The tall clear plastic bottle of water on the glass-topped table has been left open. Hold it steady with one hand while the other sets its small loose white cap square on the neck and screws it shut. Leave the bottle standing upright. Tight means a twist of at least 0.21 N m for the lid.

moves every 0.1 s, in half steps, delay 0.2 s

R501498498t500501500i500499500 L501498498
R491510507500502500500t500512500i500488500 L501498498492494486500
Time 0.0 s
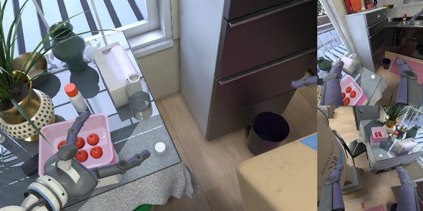C557 R568623321423563496494499600126t500426646i500574647e666615327 L468619310548536580582512445126t500575646i500426647e408628222

R476526523500506500500 L501498498481488465500
R459546540499510497500t500511499i500489499 L501500498465478440500
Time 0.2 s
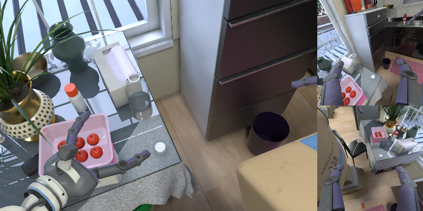C557 R568623321423563496494499600126t500426646i500573647e665615327 L468619310548536580583512445126t500575646i500426647e408628222

R446558552501512498500t500507499i500490499 L499500497452470419500
R440566561501514498500t500506500i500489500 L499500497444466406500e505502476
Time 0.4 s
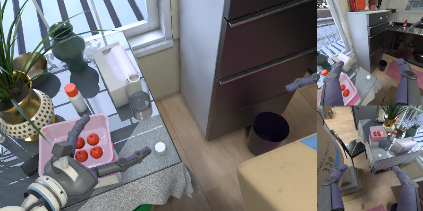C557 R564627325423563498497499600109t500437646i500563647e664615329 L468619310549535580586494449126t500575646i500426647e408628221

R440568561501516498500t500505500i500488500 L501500496443466403500e501522496
R441568559501516498500t500506500i500488500 L503502497440468404500
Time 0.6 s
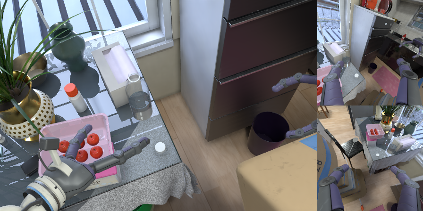C557 R558634331423564501500500600100t500441646i500557646e659616334 L468619310551534579584458464126t500575646i500426647e408628219

R439568558501516498500t500507500i500488500 L503502499440470404500
R437570553501516498500t500508500i500489500 L504500500440472404500
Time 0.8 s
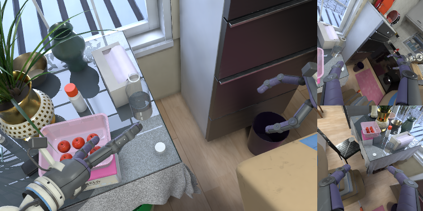C557 R552641337424565504506500600090t500444646i500550647e654619339 L468619310553532579566426485126t500575646i500426647e408630217

R436572548501518498500t500508500i500495500 L506498500440474406500
R433576541501518498500t500508500i500495500 L510494502438474405500e501514503
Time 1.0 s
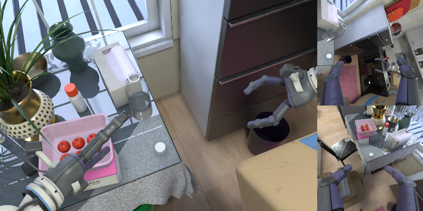C557 R545648343425566507510501599078t500448646i500543647e647622343 L468619311555529578537407509126t500575646i500426647e408633219

R431578534503518499500t500508500 L513490505439474408500e500506504
R429578524503518499500t500508500 L517488506439476412500
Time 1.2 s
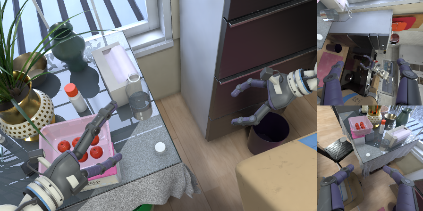C557 R540654347426567510515501599071t500452646i500540647e640626347 L469619311557527577511404526126t500575646i500426647e408637221

R428580515501518498500i500487498 L519486507439476412500
R428582504501518498500i500499500 L518486509439476414500
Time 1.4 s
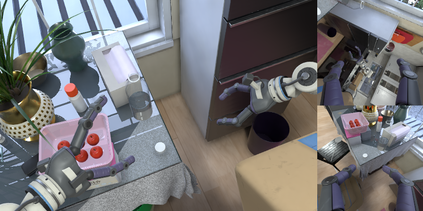C557 R530665352428567516522500598063t500458646i500538647e633630350 L470618312559524577469419549126t500575646i500426647e408638221

R427582494501518498500 L520484510439476414500
R428580485501518498500i500506501 L521484508443478420500
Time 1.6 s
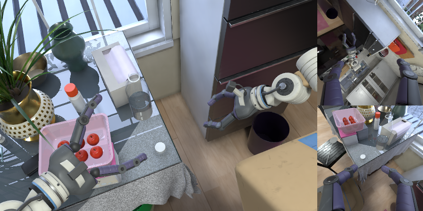C557 R522674353430568520527501596054t500462646i500532646e624635351 L472617313559522577442445560126t500575646i500426647e408637221

R427580478501520498500 L519484507446482423500
R429578473500518500500 L517486506456486436500
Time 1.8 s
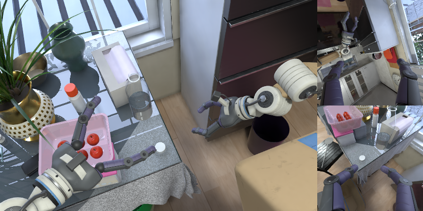C557 R515682352432569524533500594056t500462646i500535646e615641352 L473616314559520578425479563126t500575646i500426647e408635223

R427578472500518500500 L515488506466488450500
R435574475501516498500 L513488505476492467500
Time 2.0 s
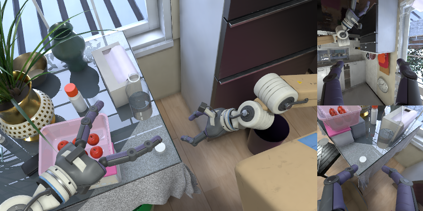C557 R507691350434570528539500592057t500462646i500537647e606646350 L475614315560519578420511559126t500575646i500426647e408635225

R445562477501514498500e433526474 L511490504488496482500
R465538484502510501500e457510483 L510492502497498492500
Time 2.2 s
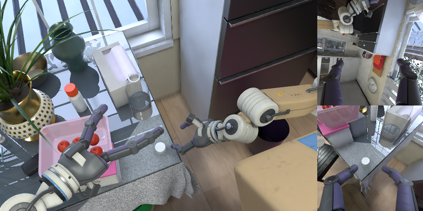C557 R499699347436571531544501590058t500462646i500537647e598651348 L476613316559518578421530553126t500575646i500426647e407635228

R486516492e481500493
Re496498499
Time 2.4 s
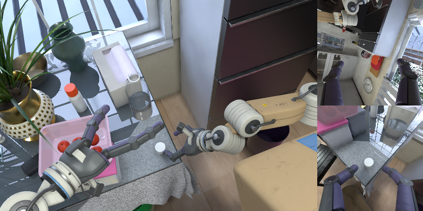C557 R494705345438571534548500588058t500462646i500537647e591654345 L477613317560517578422536551126t500575646i500426647e407635230

hold
hold
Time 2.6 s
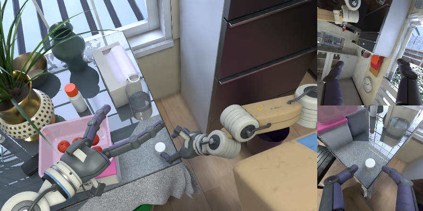C557 R493707345439571535549500587058t500462646i500537647e588655344 L477613317559517579422536551126t500575646i500426647e407635230

R494506504
R483522511e485490499
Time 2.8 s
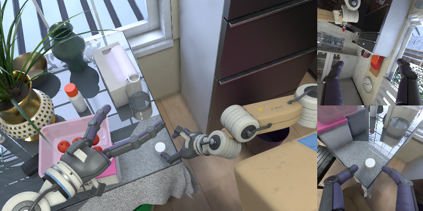C557 R493707345438570535549500587058t500462646i500537647e588655344 L477613317559517579422536551126t500575646i500426647e407635230

R475536514e475480499
R472542517e467476496
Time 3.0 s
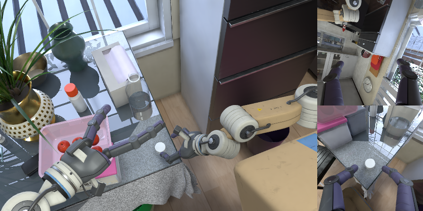C557 R492708346438571535549500587058t500462646i500537647e588655344 L477613317559517579422536551126t500575646i500426647e407635230

R475542516e469482492
R483538511e473488492
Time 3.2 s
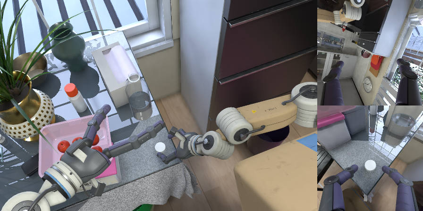C557 R489713347439571535550500587058t500462646i500537647e586653344 L477613317559517579422536551126t500575646i500426647e407635230

R491530507497498501500e479492494
R495524502e483496494
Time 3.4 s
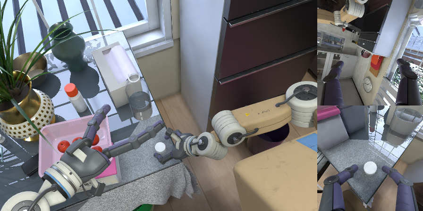C557 R486717349439571535549500587058t500462646i500537647e582651343 L477613317559517579422536551126t500575646i500426647e407635230

R497514501500500500500e490500494
Re493502495
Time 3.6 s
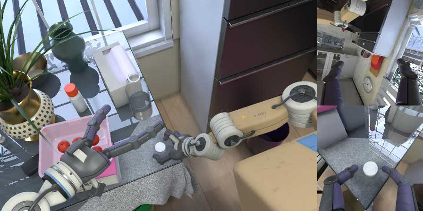C557 R485720349438571535549500587058t500462646i500537647e580650342 L477613317559517579422536551126t500575646i500426647e407635230

hold
hold
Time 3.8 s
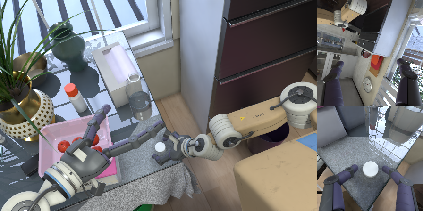C557 R485722350439571535549500587058t500462646i500537647e579650342 L477613317559517579422536551126t500575646i500426647e407635230

hold
hold
R505496498
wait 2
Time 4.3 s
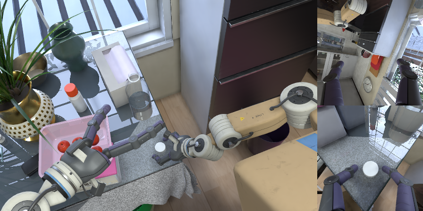C557 R485722350439571535549500587058t500462646i500537647e579650341 L477613317559517579422536551126t500575646i500426647e407635230

Rt500501500i500499500
Rt500512500i500488500
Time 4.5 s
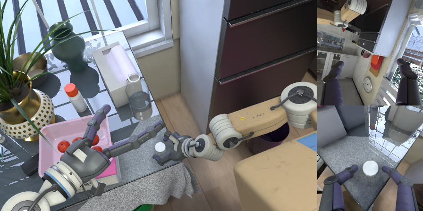C557 R485722350439571535549500587058t500463646i500537647e579650342 L477613317559517579422536551126t500575646i500426647e407635230

hold
Rt500512500i500488500
Rt500504499i500494499
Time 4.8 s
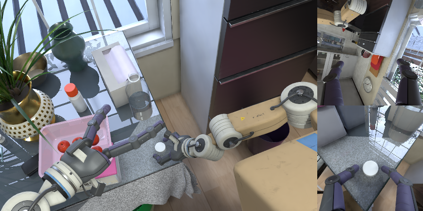C557 R485722350439571535549500587047t500468646i500532647e579650342 L477613317559517579422536551126t500575646i500426647e407635230

Rt500514496i500480494
Rt500524490i500465484
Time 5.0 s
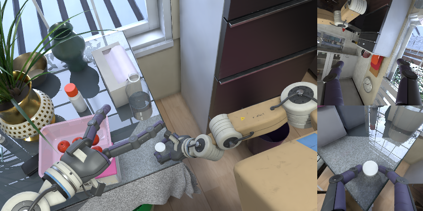C557 R485722350439571535549500587035t500474646i500526647e579650342 L477613317559517579422536551126t500575646i500426647e407635230

Rt500530487i500459478
hold
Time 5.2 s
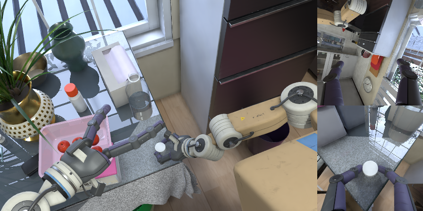C557 R485722350439571535549500587032t500476646i500524646e579650342 L477613317559517579422536551126t500575646i500426647e407635230

Rt500530487i500459479
hold
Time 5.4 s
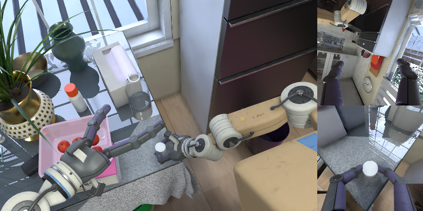C557 R485722350439571535549500587030t500476645i500523646e579650342 L477613317559517579422536551126t500575646i500426647e407635230

hold
R505482498e496482505 L506504507499500487500t500495500i500505500
R508466495e496464509 L507512516497502469500
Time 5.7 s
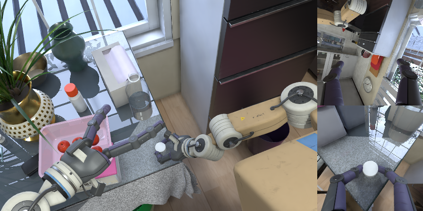C557 R485722350439571535549500587030t500477645i500523646e579650342 L477613317559517579422536551126t500575646i500426647e407635230

R513452494e502460511 L508520523496502455500t500495500i500505500
R516446493 L508524524494500448500t500496500i500504500
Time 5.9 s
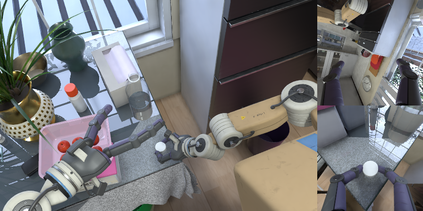C557 R486720349438571535549500587030t500477645i500523646e579649342 L477614318560514578425541551126t500572646i500429647e407636230

R520440493500496500500 L509528527494500444500i500505500
R526436495500494500500 L511528528493500441500t500497500
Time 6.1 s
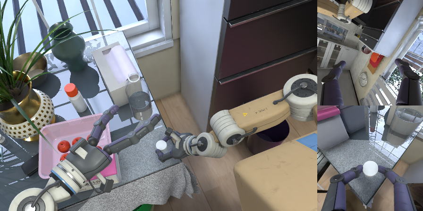C557 R487715349438571535549500587030t500477645i500523646e579644343 L478616320563505578433554551121t500569646i500432647e409643229

R527436496500492500500 L510528530492496443500t500501500i500501500
R530434494500490500500 L510528530490494443500t500492502i500512502
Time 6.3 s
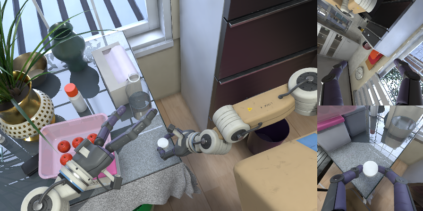C557 R489709348438571534548500588030t500477645i500523646e581641345 L478619323563494578446568550115t500567646i500435647e411652229

R532436495498490499500 L509528531485492445500t500498500i500500499
R532436495498490499500 L510528534482490446500t500492502i500513502
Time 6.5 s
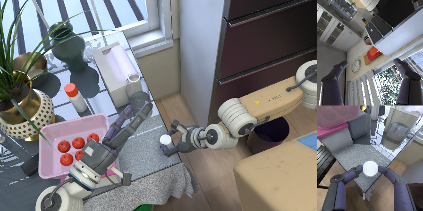C557 R492702348437570532545500589030t500477645i500524646e585636347 L479622327559483579460579546114t500567646i500436647e416663231

R531438497500488500500 L510528536479488449500t500503499i500495499
R533438498500488500500 L508528535476486450500i500495499
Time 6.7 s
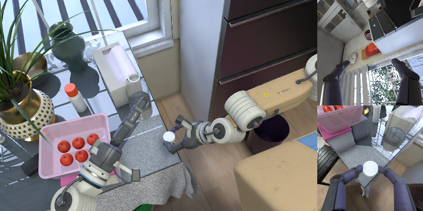C557 R494697348436570530543500590030t500477645i500523646e588632349 L479624329555478581472586543104t500562647i500441648e422672232

R535436498500488500500 L509528538472484451500t500504498
R536438497501488498500 L508528540470484454500
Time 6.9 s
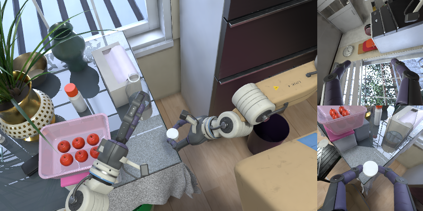C557 R498690347434570527538500592030t500477645i500523646e592628350 L480628335545474585491594533103t500562647i500442648e428679234

R536438497501488498500 L506526539468482455500
R534438496498488499500 L506526541465482457500
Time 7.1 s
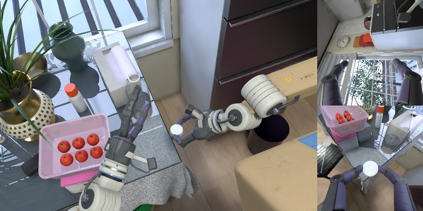C557 R500685347433570525535500594030t500477645i500523646e597624351 L480630338538474589503596526110t500564647i500438647e434684237

R533438498498488499500 L506524541465482459500
R533436498500488500500 L505524543462482460500
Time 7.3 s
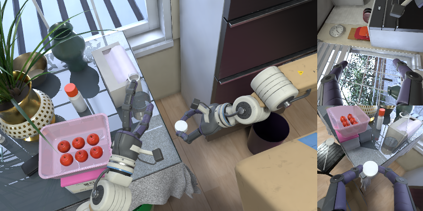C557 R505677347433571522530500595030t500477645i500523646e601619352 L480634343526481595521597514112t500565646i500436647e440688241

R534438496500488500500 L504526540462480460500
R534438496500486500500 L499530540465480459500
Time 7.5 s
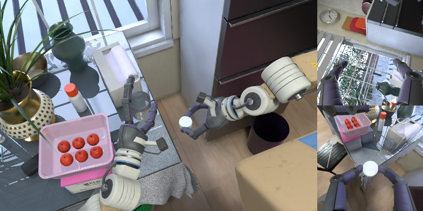C557 R508671347432571518526500596030t500477645i500523646e606616352 L480637348518489598535593504112t500565646i500436647e444689247

R533440498500488500500 L500538539467482457500
R529446496500488500500 L498544538470482456500
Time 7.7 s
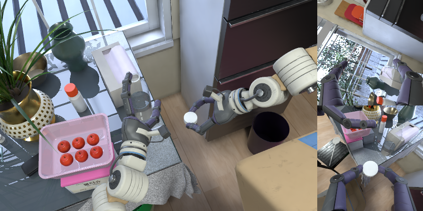C557 R511665346431571515522500598030t500477645i500523646e610612351 L480641353510500599549587494112t500565646i500436647e446688255

R525454497500490500500 L496552539473480453500
R519464496500492500500 L495558536477478453500
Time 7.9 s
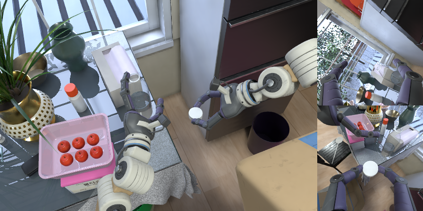C557 R515659346430570513518500598030t500477645i500524646e615609350 L479645357505510599563577489112t500565646i500436647e448687260

R510478497 L493568529486478454500
L486578525491478456500
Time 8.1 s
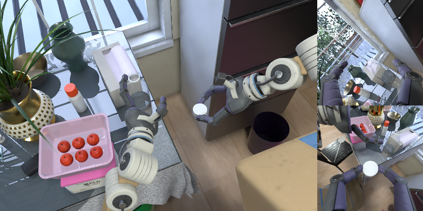C557 R517655346430570510514500599030t500477645i500524646e619607349 L479651361501518598576564487112t500565646i500436647e452688263

L479590520500476455500
L479600516509474454500
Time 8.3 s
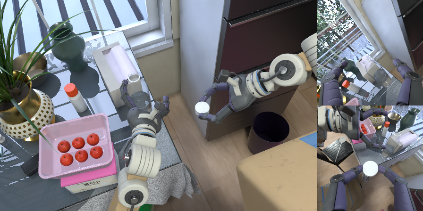C557 R518653346430570510513500599030t500477645i500524646e620606349 L478659364497523597586550491112t500565646i500436647e452687263

L479608511515470456500e543538456
L478606507518472460500e550534459
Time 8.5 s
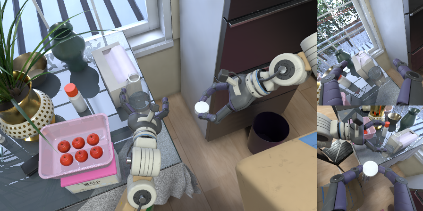C557 R518653346430570510513500599030t500477645i500524646e620606349 L476669367493524597594535498112t500565646i500436647e452689261

L481596504516474463500e549528467
L484578502513478471500e542518480
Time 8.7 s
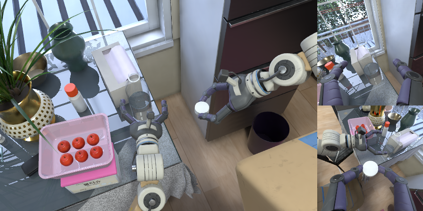C557 R518653346430570510513500599030t500477645i500524646e620606349 L474680368487520597598519509112t500565646i500436647e456692256

L491548501509486482500
L496518499
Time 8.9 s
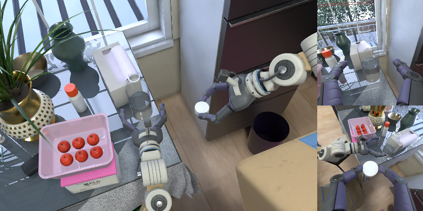C557 R518653346430570510513500599030t500477645i500524646e620606349 L472690369481517597598506518112t500565646i500436647e461696253

hold
hold
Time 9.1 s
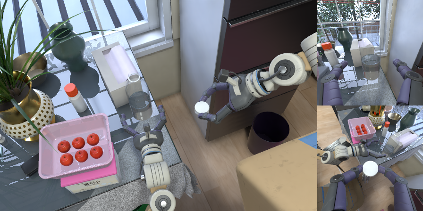C557 R518653346430570510513500599030t500477645i500524646e620606349 L471694369478515596597500522112t500565646i500436647e464697251

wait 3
R499498497 L499494497
hold
hold
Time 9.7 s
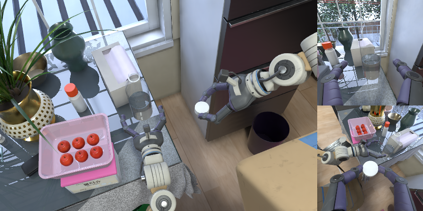C557 R518653346430570509513500599030t500477645i500524646e620606349 L471694369478515596597500523112t500565646i500436647e465697251

L501496498
hold
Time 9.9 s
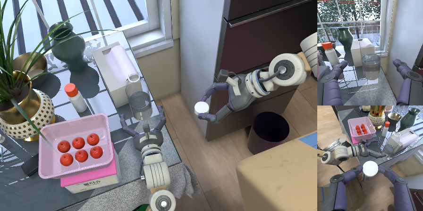C557 R518654346430570510513500599030t500477645i500524646e620606349 L471694369478515596597500523112t500565646i500436647e465697251

L499498504t500494500i500505500
L495502518
L491506535i500505500
L488508547t500494501i500509501
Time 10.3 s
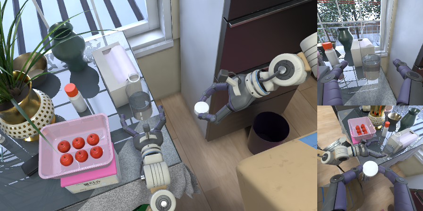C557 R518654346430570510513500599030t500477645i500524646e620606349 L471694369478515596597500523110t500564646i500437647e465697251

L485506554499500497500t500501500i500501500
L487506555t500496501i500511501
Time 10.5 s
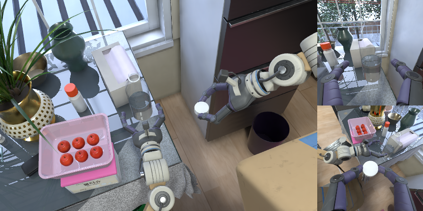C557 R518653346430570510513500599030t500477645i500524646e620606349 L470695373477515596597501523102t500559646i500441646e465696254

L490506550t500502500i500497500
L491506541500500500500
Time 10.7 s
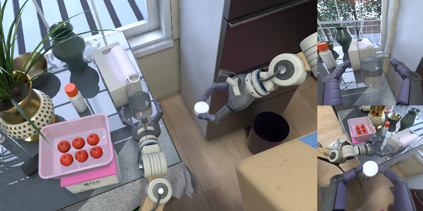C557 R518654346430570510513500599030t500477645i500523646e620606349 L468696379477516596597500523096t500557646i500445647e466694259

L493502529
L495498513
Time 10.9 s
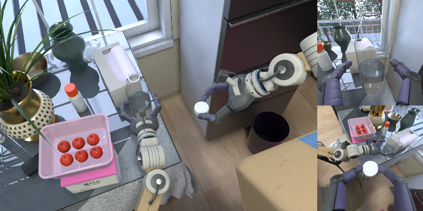C557 R518654346430570510513500599030t500477645i500524646e620606349 L467697384477516596597500523092t500557647i500448647e466693263

L499496502
hold
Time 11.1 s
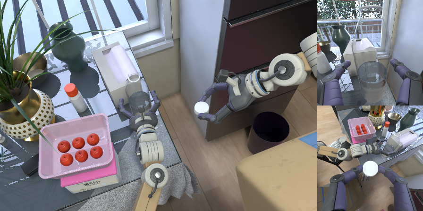C557 R518654346430570510513500599030t500477645i500523646e620606349 L466698388477516596597500523099t500558646i500443647e467691266

hold
Lt500489500i500508500
Lt500487500i500511500
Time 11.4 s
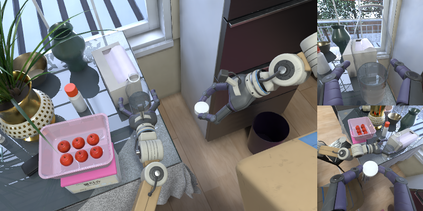C557 R518653346430570510513500599030t500477645i500524646e620606349 L466697389477516596597500523100t500559646i500442647e467691266

Li500511500
Lt500502500i500511500
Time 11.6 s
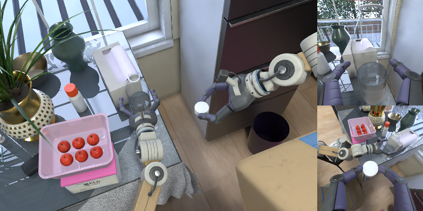C557 R518653346430570510513500599030t500477645i500523646e620606349 L466697389477516596597500523092t500553647i500445647e467691266

Lt500508500i500511500
Li500511500
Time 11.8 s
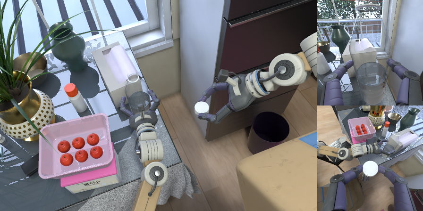C557 R518654346430570510513500599030t500477645i500523646e620606349 L466697389478516596597500523081t500549646i500451647e467691266

Lt500499500i500502500
Lt500485500i500514498
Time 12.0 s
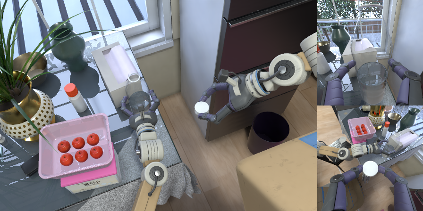C557 R518654346430570510513500599030t500477645i500524646e620606349 L466697389477516596597500523079t500554647i500459647e467691266

Lt500473497i500530492
Lt500464494i500545484
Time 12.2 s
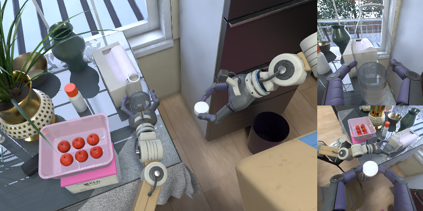C557 R518654346430570510513500599030t500477645i500524646e620606349 L466697389477516596597500523077t500554647i500460647e467691266

Lt500467494i500544484
Lt500465493i500547482
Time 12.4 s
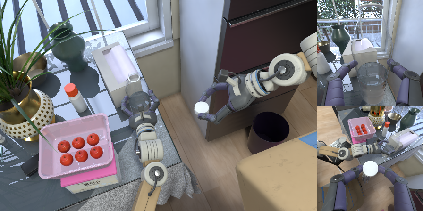C557 R518654346430570510513500599030t500477645i500523646e620606349 L466697389477516596597500523071t500549646i500462647e467691266

hold
hold
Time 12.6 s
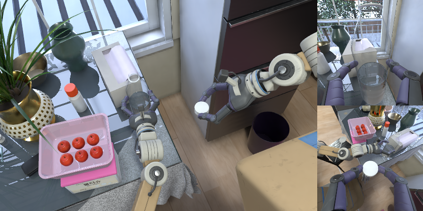C557 R518654346430570510513500599030t500477645i500523646e620606349 L466697389477516596597500523068t500547646i500463646e467691266

hold
hold
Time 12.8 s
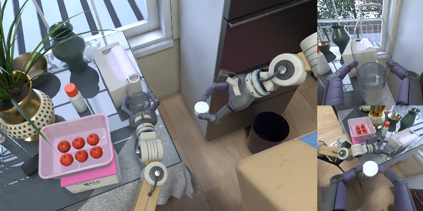C557 R518654346430570510513500599030t500477645i500524646e620606349 L466697389477516596597500523068t500547646i500463646e467691266

L500498496
hold
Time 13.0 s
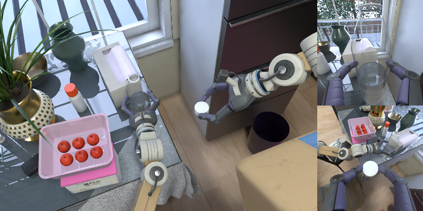C557 R518654346430570510513500599030t500477645i500524646e620606349 L466697389477516596597500523068t500547646i500463646e467691266

hold
L500494496
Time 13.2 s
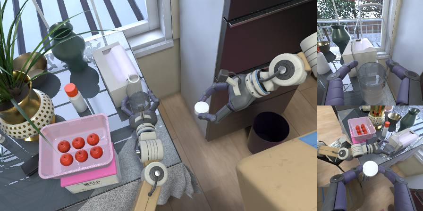C557 R518653346430570510513500599030t500477645i500524646e620606349 L466697389477516596597500523068t500547646i500463646e467691266

L500492494
L504484491
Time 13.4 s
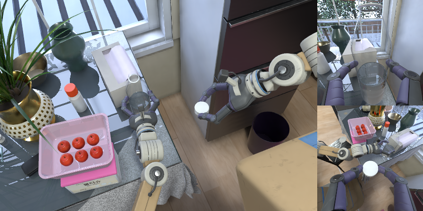C557 R518653346430570510513500599030t500477645i500523646e620606349 L466697388477516596597500523068t500547646i500463646e467691266

L508478486502504501500e484500496
L517470479502510501500
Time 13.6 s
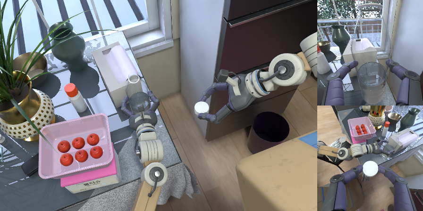C557 R518654346430570509513500599030t500477645i500523646e620606349 L466697388477516596597500523068t500547646i500463646e467691266

L523468473500514500500
L537470465500520500500
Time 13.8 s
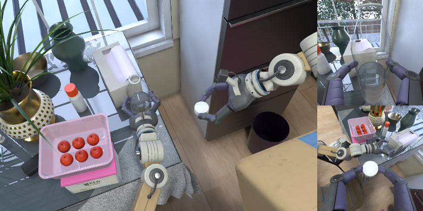C557 R518654346430570509513500599030t500477645i500523646e620606349 L467695386479516596598500521068t500547646i500463646e466691265

L546476458500526500500
L555482452502530501500
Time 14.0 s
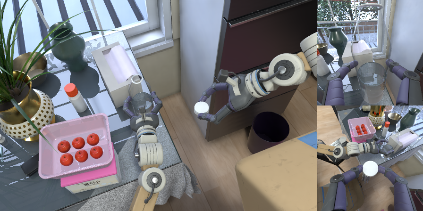C557 R518653346430570509513500599030t500477645i500523646e620606349 L470692384484516597599500516068t500547646i500463646e463692263

Rt500529486i500460480 L560488450501534498500
L562492451501536498500e456494470
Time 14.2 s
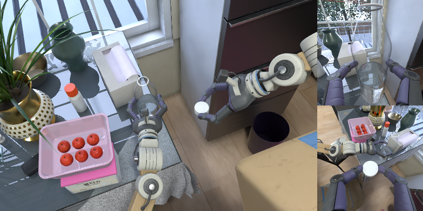C557 R518653346430570509513500599030t500477645i500524646e620606349 L476691379494516598600500506068t500547646i500463646e461693259

L562496451500538500500
L564500450500538500500
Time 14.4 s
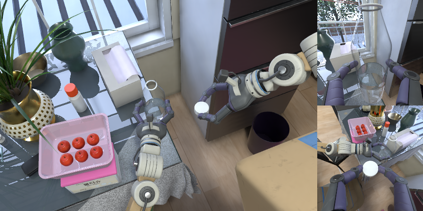C557 R518653346430570509513500599030t500477645i500524646e620606349 L483690374506516598600500494068t500547646i500463646e458694255

L564500452500538500500
L564500452500538500500
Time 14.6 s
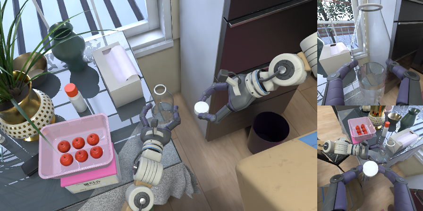C557 R518653346430570509513500599030t500477645i500524646e620606349 L489690370519516597598500481068t500547646i500463646e453693252

L564500452500538500500
L563500453501538498500
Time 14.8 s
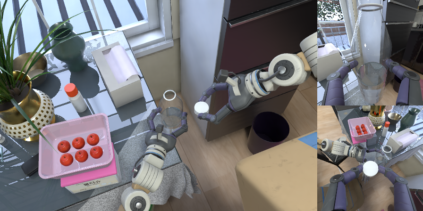C557 R518654346430570509513500599030t500477645i500524646e620606349 L496690365531517594595500469068t500547646i500463646e450692250

L565502454501538498500
L563502453500538500500e478484513
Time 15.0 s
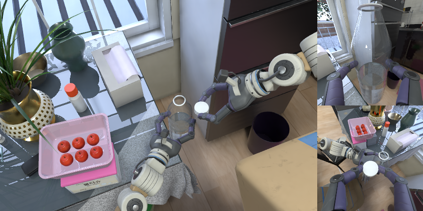C557 R518654346430570509513500599030t500477645i500524646e620606349 L503691360543517589590500457068t500547646i500463646e447691248

L560500455500536500500e480484518
L554498461500532500500
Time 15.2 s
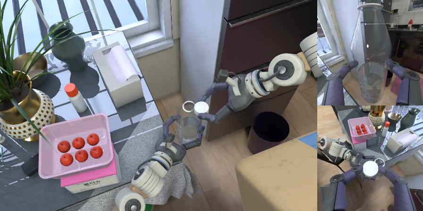C557 R518654346430570510513500599030t500477645i500524646e620606349 L510692355554516583584500445068t500547646i500463646e445690248

L547500467500528500500
L538498474500522500500
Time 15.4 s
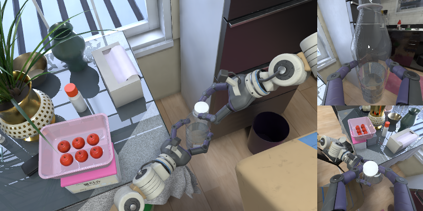C557 R518654346430570510513500599030t500477645i500524646e620606349 L517692350564516575576500435068t500547646i500463646e443689250

L528498478500516500500
L518496488501510498500
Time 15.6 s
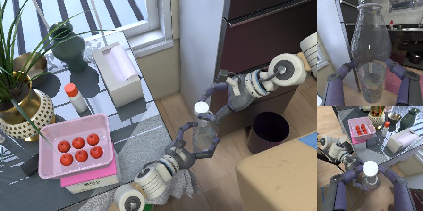C557 R518653346430570510513500599030t500477645i500524646e620606349 L522693347570517569570500429068t500547646i500463646e443688251

L510496491501508498500
L504496495500504500500
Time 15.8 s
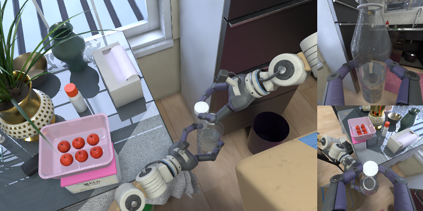C557 R518653346430570510513500599030t500477645i500524646e620606349 L524693345574517566567500425068t500547646i500463646e443687252

hold
hold
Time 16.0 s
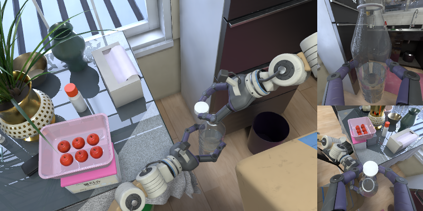C557 R518654346430570510513500599030t500477645i500524646e620606349 L525693345575516564565499424068t500547646i500463646e443687253

hold
hold
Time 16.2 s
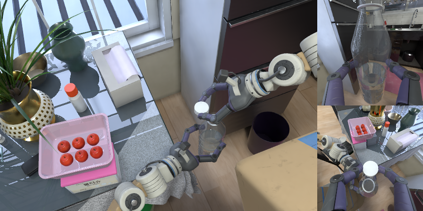C557 R518654346430570510513500599030t500477645i500524646e620606349 L525693345575516564565500424068t500547646i500463646e442687253

L501496498
L503496499
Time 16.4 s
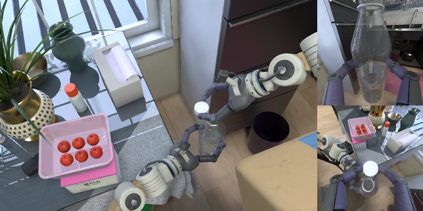C557 R518654346430570510513500599030t500477645i500524646e620606349 L525693345575516564565500424068t500547646i500463646e442687253

hold
hold
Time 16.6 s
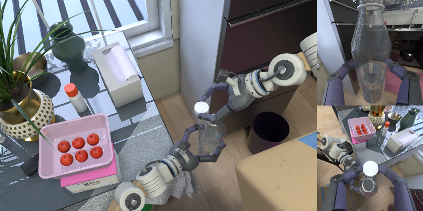C557 R518654346430570510513500599030t500477645i500524646e620606349 L525693345575516564565500424068t500547646i500463646e442687253

hold
R518502492
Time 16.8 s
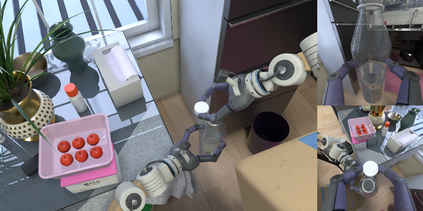C557 R518654346430570510513500599030t500477645i500524646e620606349 L525693345575516564565500424068t500547646i500463646e443687253

R537506488
R544512487
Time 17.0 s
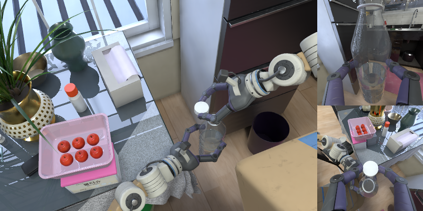C557 R518654346430570510513500599030t500477645i500524646e620606349 L525693345575516564565500424068t500547646i500463646e443687253

R542516486
R527520491
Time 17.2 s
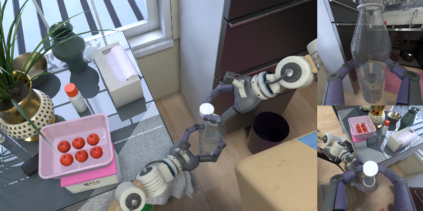C557 R522655345429570510514500599030t500477645i500524646e623607349 L525693345575516564565500424068t500547646i500463646e443687253

R510520495
R501518496
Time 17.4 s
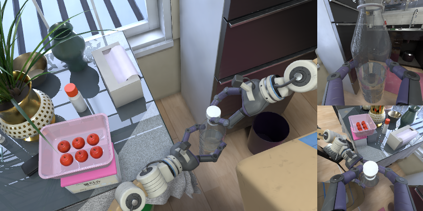C557 R526657344429570510514500599030t500477645i500524646e627609348 L525693345575516564565500424068t500547646i500463646e443687253

R501514496
R501512498
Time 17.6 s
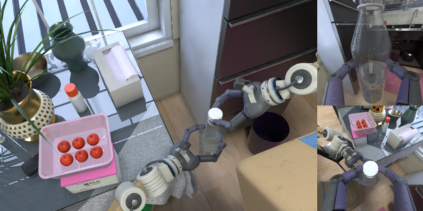C557 R527659344429570510513500599030t500477645i500524646e629610349 L525693345575516564565500424068t500547646i500463646e443687253

R501508498e500500500
Re498498499
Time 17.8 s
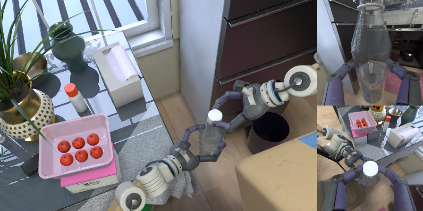C557 R527661344430570510513500599030t500477645i500524646e629611349 L525693345575516564565500424068t500547646i500463646e443687253

hold
R500500496498500499500
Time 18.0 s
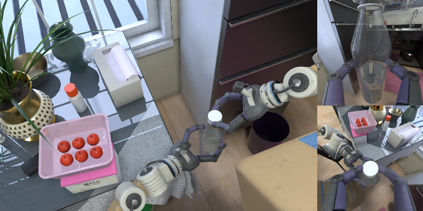C557 R527662344430570510513500599030t500477645i500524646e629612349 L525693345575516564565500424068t500547646i500463646e443687253

hold
R499498497499500497500
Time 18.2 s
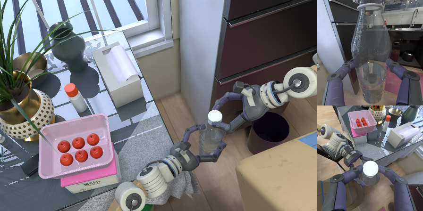C557 R527662344430570510513500599030t500477645i500524646e629611349 L525693345575516564565500424068t500547646i500463646e443687253

R499496497497500486500
R497496497496500473500
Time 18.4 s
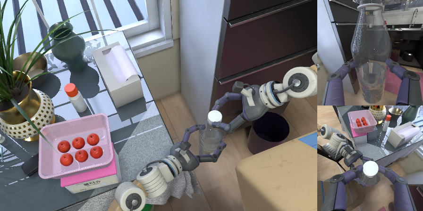C557 R527662344430571509514500599030t500477645i500524646e629611349 L525693345575516564565500424068t500547646i500463646e443687253

R494496498495500464500
R494496498495500462500
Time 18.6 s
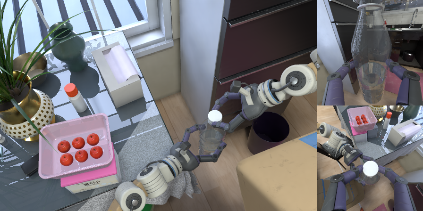C557 R527662344434575509513500599030t500477645i500524646e627610349 L525693345575516564565500424068t500547646i500463646e443687253

R496494499495500464500
R497496497495500464500
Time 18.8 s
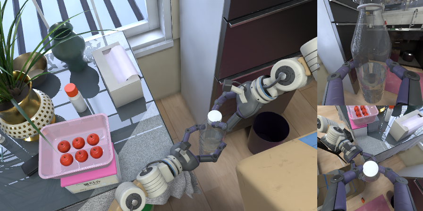C557 R526662344442581508513500599030t500477645i500524646e620604348 L525693345575516564565500424068t500547646i500463646e443687253

R497496497493500463500e416452472
R494496498495500464500e416446461
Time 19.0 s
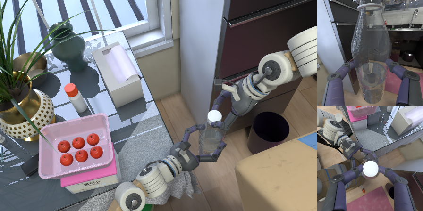C557 R526662344453588506513500599030t500477645i500524646e612599347 L525693345575516564565500424068t500547646i500463646e443687253

R494496498495500464500e413450454
R496498499495500464500e407458447
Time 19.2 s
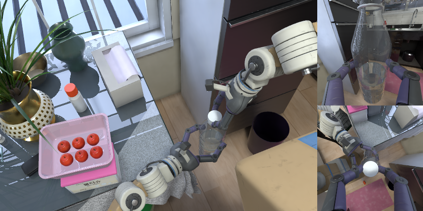C557 R526661344468595504513501599030t500477645i500524646e604594344 L525693345575516564565500424068t500547646i500463646e443687253

R496498499495500464500
R496498499494506466500e401478434
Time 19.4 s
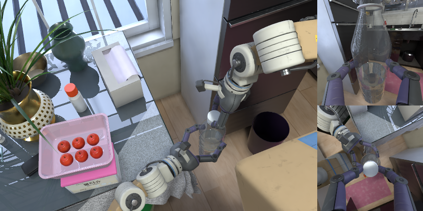C557 R526661344478597502513500599030t500477645i500524646e596589339 L525693345575516564565500424068t500547646i500463646e443687253

R497498497495528479500e434484449
R501498498499556491500e474490473
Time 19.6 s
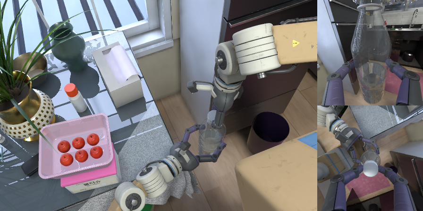C557 R526661344490600501513500599030t500477645i500524646e586585333 L525693345575516564565500424068t500547646i500463646e443687253

R505500498499582497500
R505500498500598500500e497504501
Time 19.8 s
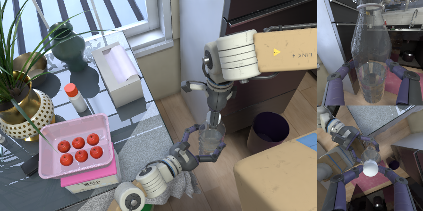C557 R525661344500600500526500597030t500477645i500524646e579583327 L525693345575516564565499424068t500547646i500463646e443687253

R503500499500602500500e498500499
R503498497500606500500
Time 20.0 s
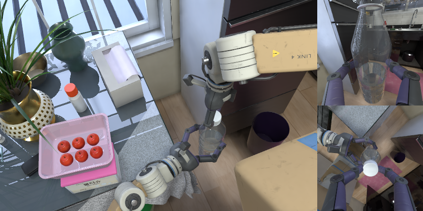C557 R525661344500600500554500584030t500477645i500524646e578583327 L525693345575516564565499424068t500547646i500463646e443687253

R503498497498608499500e497506503
R503500499498606499500e498504499
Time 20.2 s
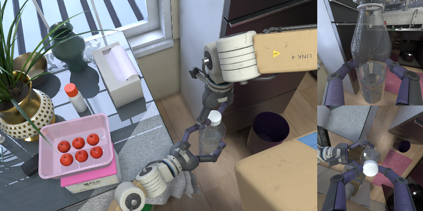C557 R525661344500600500581500558030t500477645i500524646e578583326 L525693345575516564565500424068t500547646i500463646e443687253

R503500499500604500500e499500497
R503500497500604500500
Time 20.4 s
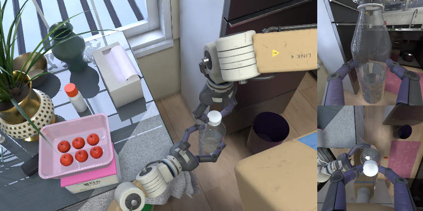C557 R525661344501600500594500533030t500477645i500524646e578583327 L525693345575516564565500424068t500547646i500463646e443687253

R503498497500606500500e499504504
R503500499500604500500e500500500
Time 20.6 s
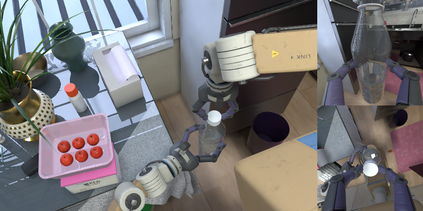C557 R525662344501600500599499487030t500477645i500524646e578583326 L525693345575516564565500424068t500547646i500463646e443687253

R503498497500606500500e500500500
R503500497500608500500e499504502
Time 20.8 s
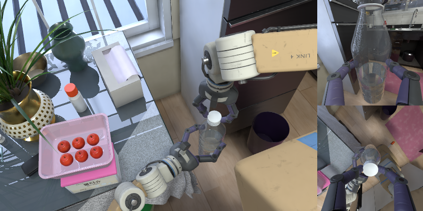C557 R525661344501600500588499452030t500477645i500524646e578583327 L525693345575516564565500424068t500547646i500463646e443687253

R503500497500604500500e499504502
R503500497500604500500e499504502
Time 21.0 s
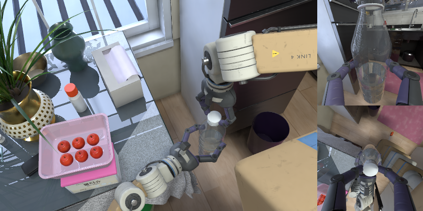C557 R525662344501600500563499422030t500477645i500524646e578583327 L525693345575516564565500424068t500547646i500463646e443687253

R503498497500606500500e499504502
R503498499500608500500e499504502
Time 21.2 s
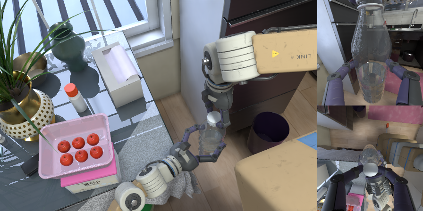C557 R525662344501600500531500405030t500478645i500524646e578583327 L525693345575516564565500424068t500547646i500463646e443687253

R503500499499604502500e499504504
R503500497499606502500i500458479e500504504
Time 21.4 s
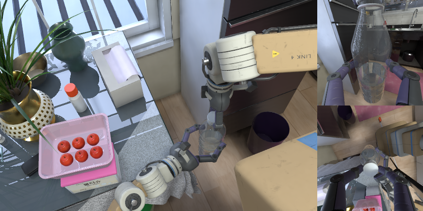C557 R526662344501600500493500400030t500478645i500524646e578583327 L525693345575516564565500424068t500547646i500463646e443687253

R503500497500606500500e499502502
R503498497500606500500e497502501
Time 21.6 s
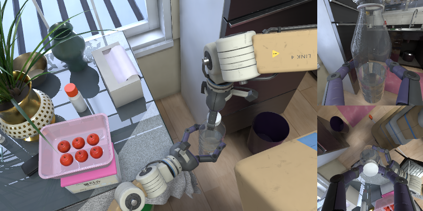C557 R526662344501600500457500410030t500478645i500524646e578583327 L525693345575516564565500424067t500547646i500463646e443687253

R501498498500606500500e499506504
R503500499500606500500e499506504 L503496499
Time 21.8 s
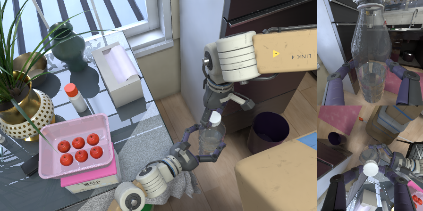C557 R526662344501600500427500432030t500478645i500524646e579583327 L525693345575516564565500424067t500547646i500463646e443687253

R503500499502604501500e499502502
R503498499502596501500e499502502
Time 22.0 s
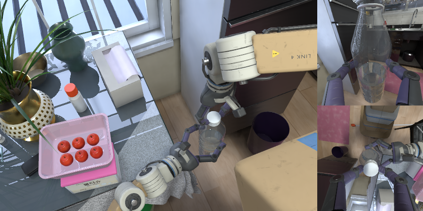C557 R525662344501600499407500464030t500478645i500524646e578583327 L525693345575516564565500424068t500547646i500463646e443687253

R503498499500582500500
R503498499500562500500e500502500
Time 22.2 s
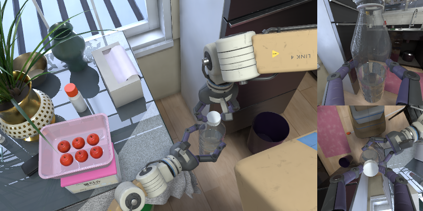C557 R525662344501600500400501500030t500478645i500524646e578583327 L525693345575516564564500424068t500547646i500462646e443687253

R503500499502538501500
hold
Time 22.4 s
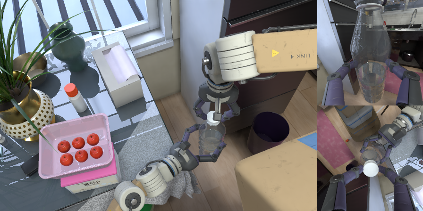C557 R525662344501600499403501526030t500478645i500524646e578584327 L525693345576516563564499423068t500546646i500462646e443687253

hold
hold
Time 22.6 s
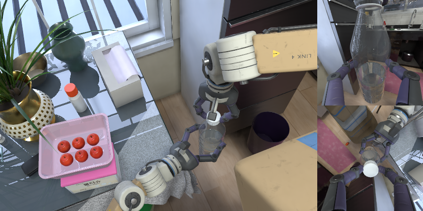C557 R525662344500600500406500535030t500478645i500524646e579583327 L525693345576516563564499423068t500546646i500462647e443687254

Rt500515495i500477492
Rt500499500i500499500
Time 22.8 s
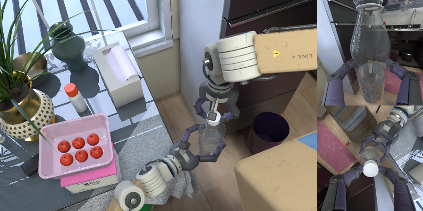C557 R525662344500600500406500535030t500478645i500524646e579583327 L525693345576516563564499423068t500546646i500462647e443687254

Rt500498500i500502500
Rt500496500i500504500
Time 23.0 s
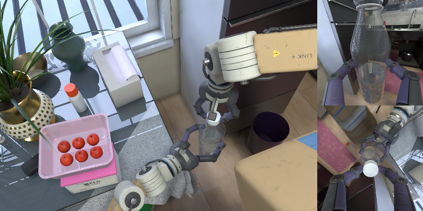C557 R525662344500600500406500535031t500478645i500525646e579583327 L525693345576516563564499423068t500546646i500462647e443687254

R503498497t500490500i500510500
Rt500487501i500511500
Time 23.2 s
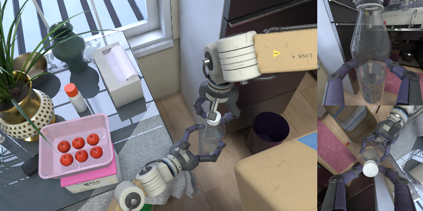C557 R525662344500600500407500536035t500475645i500527647e579583327 L525693345576516563564500423067t500546646i500462647e443687253

Rt500491501i500507500
hold
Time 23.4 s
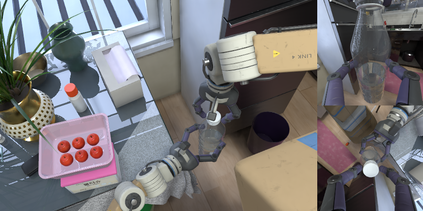C557 R526662344500600500407500536045t500470645i500531647e579583327 L525693345575516564565500424067t500546646i500462647e443687253

hold
hold
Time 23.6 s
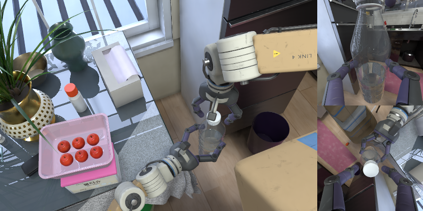C557 R526662344500600500407500536056t500464646i500536647e579583327 L525693345575516564565500424067t500546646i500462647e443687253

R503488499
R503474499 L501494498
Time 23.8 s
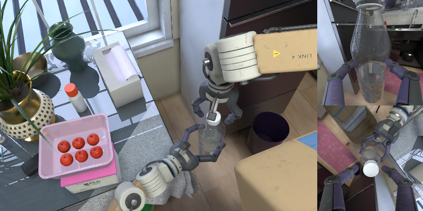C557 R526662344500600500407500536056t500463646i500536647e579583327 L525693345575516564565500424067t500546646i500462647e443687253

R513462499498500506500 L492494503500494500500
R530458501494500515500 L475494516500484500500
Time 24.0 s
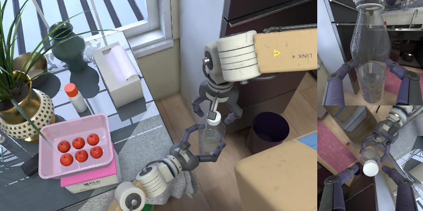C557 R525661344500600500407500536056t500463646i500536647e579583327 L525693345575516564565500424067t500546646i500462647e443687253

R548468508491500524500 L460494527500474500500
R560484510489500530500 L445492537500468500500
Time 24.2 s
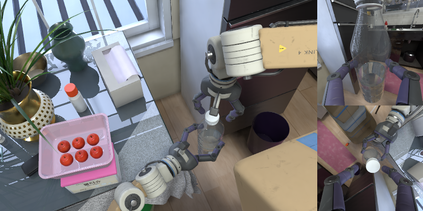C557 R527657344498600499407498536056t500463646i500536647e580581326 L523692346573516566567499426067t500546646i500462647e443687253

R565496510487500534500e639526551 L437492542502462501500
R563502509487500534500 L434492543502460501500
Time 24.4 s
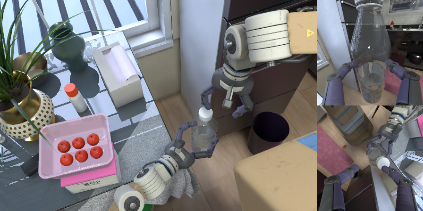C557 R530654345491600497407493537056t500463646i500536647e591580331 L520692348569516571572499431067t500546646i500462647e443688251

R563506509487500534500 L434492543500460500500
R563506509489500534500 L433492545500460500500
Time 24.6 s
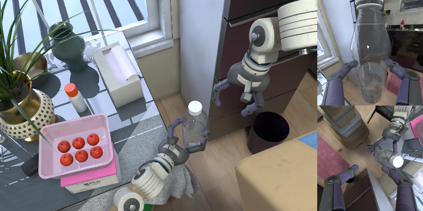C557 R538654346476597491409481537056t500463646i500536647e605583337 L511692354556516582583500444067t500546646i500462647e444689249

R563508509487500534500 L436492544500460500500e526512506
R563508509486500535500 L433492545502458501500e530512511
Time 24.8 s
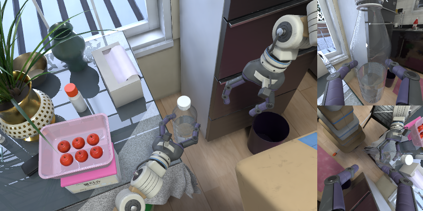C557 R544655347465593487412472538056t500463646i500536647e620588340 L504691359544516588589500455067t500546646i500462647e446691248

R557508507488500532500 L433492545503460499500e537512516
R549506506492500527500 L431494546501460498500e543512521
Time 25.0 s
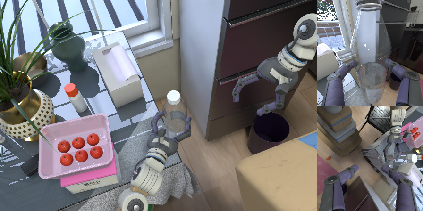C557 R548656348456588484415465539056t500463646i500536647e633594341 L498691363535516592594500465067t500546646i500462647e448692248

R531504503494500517500 L432494544500460500500e546508531
R513500501 L433496545500460500500e548504538
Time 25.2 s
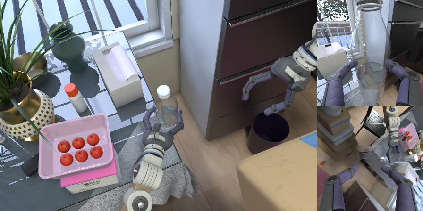C557 R556657350444580480421455542056t500463646i500536647e644601339 L489691369518516597598500482067t500546646i500462647e451693249

R501498498 L436496544502462501500e546500543
L444498540502466501500e543494544
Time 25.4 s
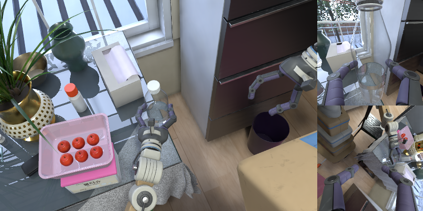C557 R558657350440577479423452542056t500463646i500536647e650605337 L483691372508516598600499492067t500546646i500462647e455694252

L451500537500470500500e538492545
L459504534500476500500e533488543
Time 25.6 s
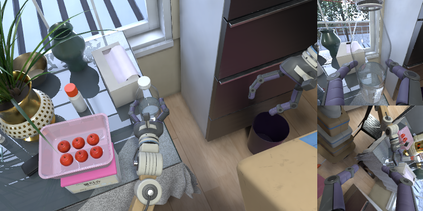C557 R558657350440577478423452543056t500463646i500536647e651606337 L475691378492516598600500508067t500546646i500462647e460694256

L470510529500482500500e525490535
L482514523502490501500
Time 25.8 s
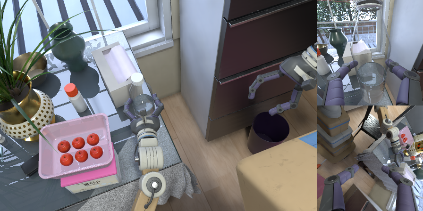C557 R558657350440577478423452543056t500463646i500536647e651605337 L470692382482516597598499518067t500546646i500462647e463693260

L494516517
L496516511
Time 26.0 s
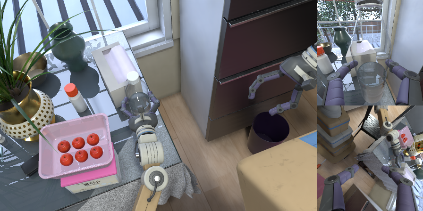C557 R558657350440577478423452543056t500463646i500536647e651605337 L466694385477516596597500523067t500546646i500462647e466692263

L498510506
hold
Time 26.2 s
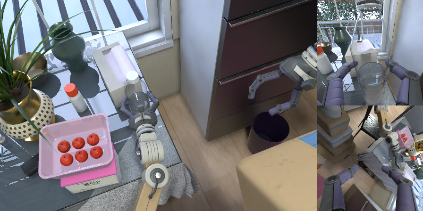C557 R558657350440577478423452543056t500463646i500536647e651606337 L466696387476515596597500524067t500546646i500462647e467692265

hold
hold
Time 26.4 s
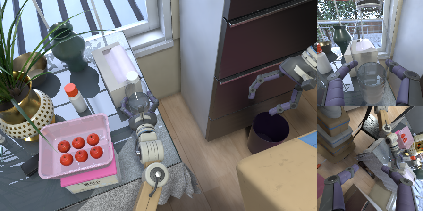C557 R558657350440577478423452543056t500463646i500536647e651606337 L466697388476515596597500524067t500546646i500462647e468692266

Li500548481
hold
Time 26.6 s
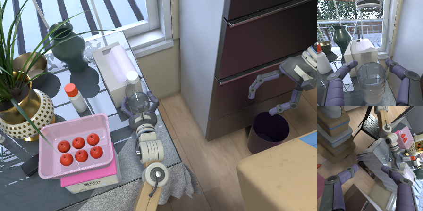C557 R558657350440577478423452543056t500463646i500536647e651606337 L466697388476515596597500524067t500546646i500462647e468692266

hold
hold
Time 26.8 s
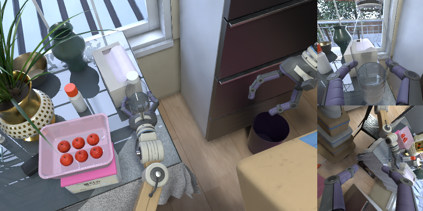C557 R558657350440577478423452543056t500463646i500536647e651606337 L466697388476515596597500524067t500546646i500462647e468692266

L499498497t500483498i500526494
Lt500499500i500501500
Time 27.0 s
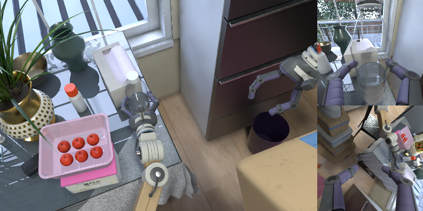C557 R558657350440577478423452543056t500463646i500536647e651606337 L466697388476515596597500524067t500546646i500462647e468692266

Lt500502500i500498500
Lt500504500i500496500
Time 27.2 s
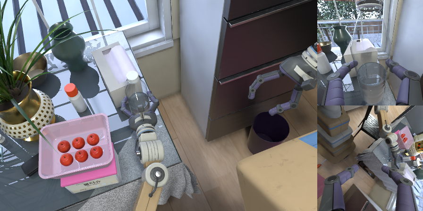C557 R558657350440577478423452543056t500463646i500536647e651606337 L466697388476515596597500524068t500547646i500462647e468691266

Lt500509500i500488500
Lt500518500i500476499
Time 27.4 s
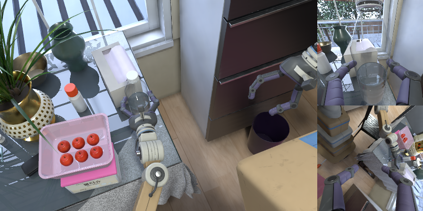C557 R558657350440577478423452543056t500463646i500536647e651606337 L466697388476515596597500524074t500549646i500458647e468691266

Lt500514500
Lt500506500i500488499
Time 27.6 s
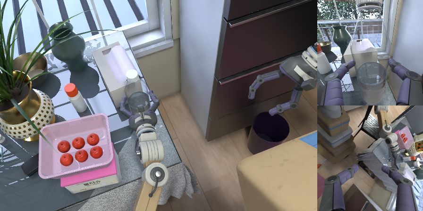C557 R558657350440577478423452543056t500463646i500536647e651606337 L466697388476515596597500524079t500552646i500456647e468691266

Lt500499500i500498500
hold
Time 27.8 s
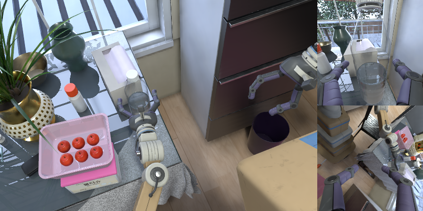C557 R558657350440577478423452543056t500463646i500536647e651606337 L466697388476515596597500524111t500565646i500437646e468691266

Lt500499500i500502500
Li500501500
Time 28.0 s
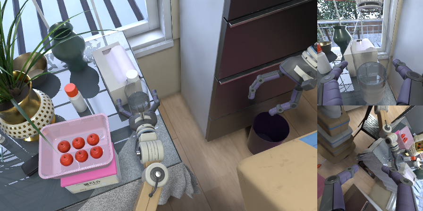C557 R558657350440577478423452543056t500463646i500536647e651606337 L466697388476515596597500524110t500563646i500437646e468691266

L502496490
L504494478
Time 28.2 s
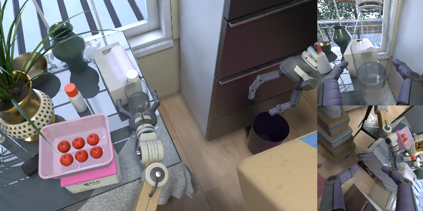C557 R558657350440577478423452543056t500463646i500536647e651606337 L466697388476515596597500524109t500563646i500438647e468691266

L507490460
L511484442
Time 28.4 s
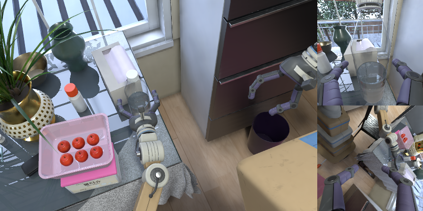C557 R558657350440577478423452543056t500463646i500536647e651606337 L466697387476515596597500524108t500563646i500438646e468692266

L515476428e493518452
L515470422e492516450
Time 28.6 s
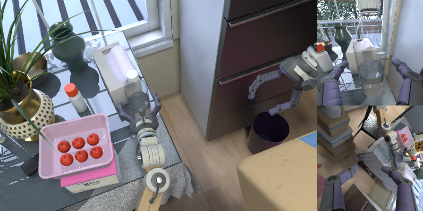C557 R558657350440577478423452543056t500463646i500536647e651606337 L467696382476515596597500524108t500563646i500438646e467693263

L515470427e496514454
L514476437e502512462
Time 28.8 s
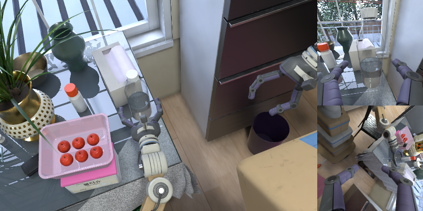C557 R558657350440577478423452543056t500463646i500536647e651606337 L469694375477516596597500524108t500563646i500438646e467695257

L508482456
L502490477
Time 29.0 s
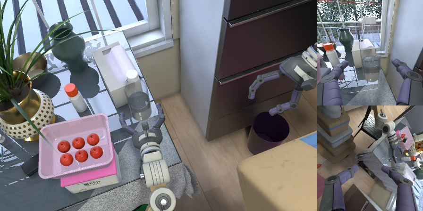C557 R558657350440577478423452543056t500463646i500536647e651605337 L471691368477516596597500524108t500563646i500438646e466697252

hold
hold
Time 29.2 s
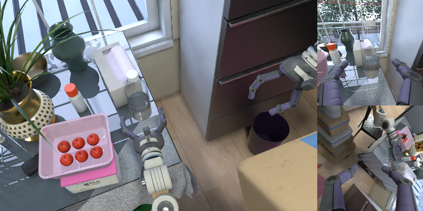C557 R558657350440577478423452543056t500463646i500536647e650605337 L472690364477515596597500524108t500563646i500438646e466698249

hold
hold
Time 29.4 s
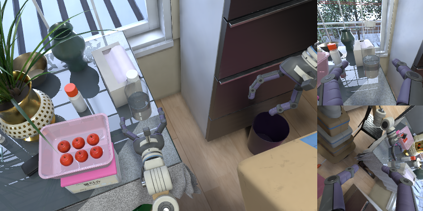C557 R558657350440577478423452543056t500463646i500536647e650605337 L472690364476515596597500524108t500563646i500438646e466698248

hold
hold
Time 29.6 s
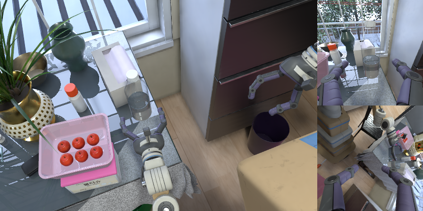C557 R558657350440577478423452543056t500463646i500536647e650605337 L472690364476515596597500524108t500563646i500438646e466698248

hold
hold
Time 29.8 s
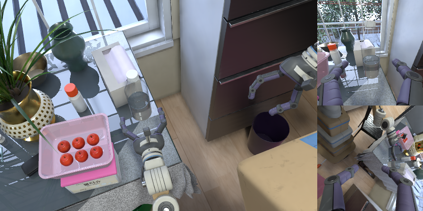C557 R558657350440577478423452543056t500463646i500536647e650605337 L472690364476515596597500524108t500563646i500438646e466698248

hold
hold
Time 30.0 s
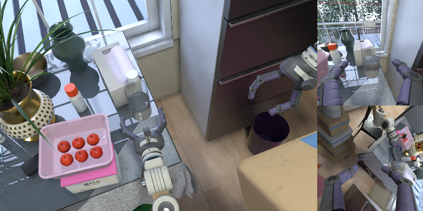C557 R558657350440577478423452543056t500463646i500536647e650605337 L472690364476515596597500524108t500563646i500438646e466698248

done
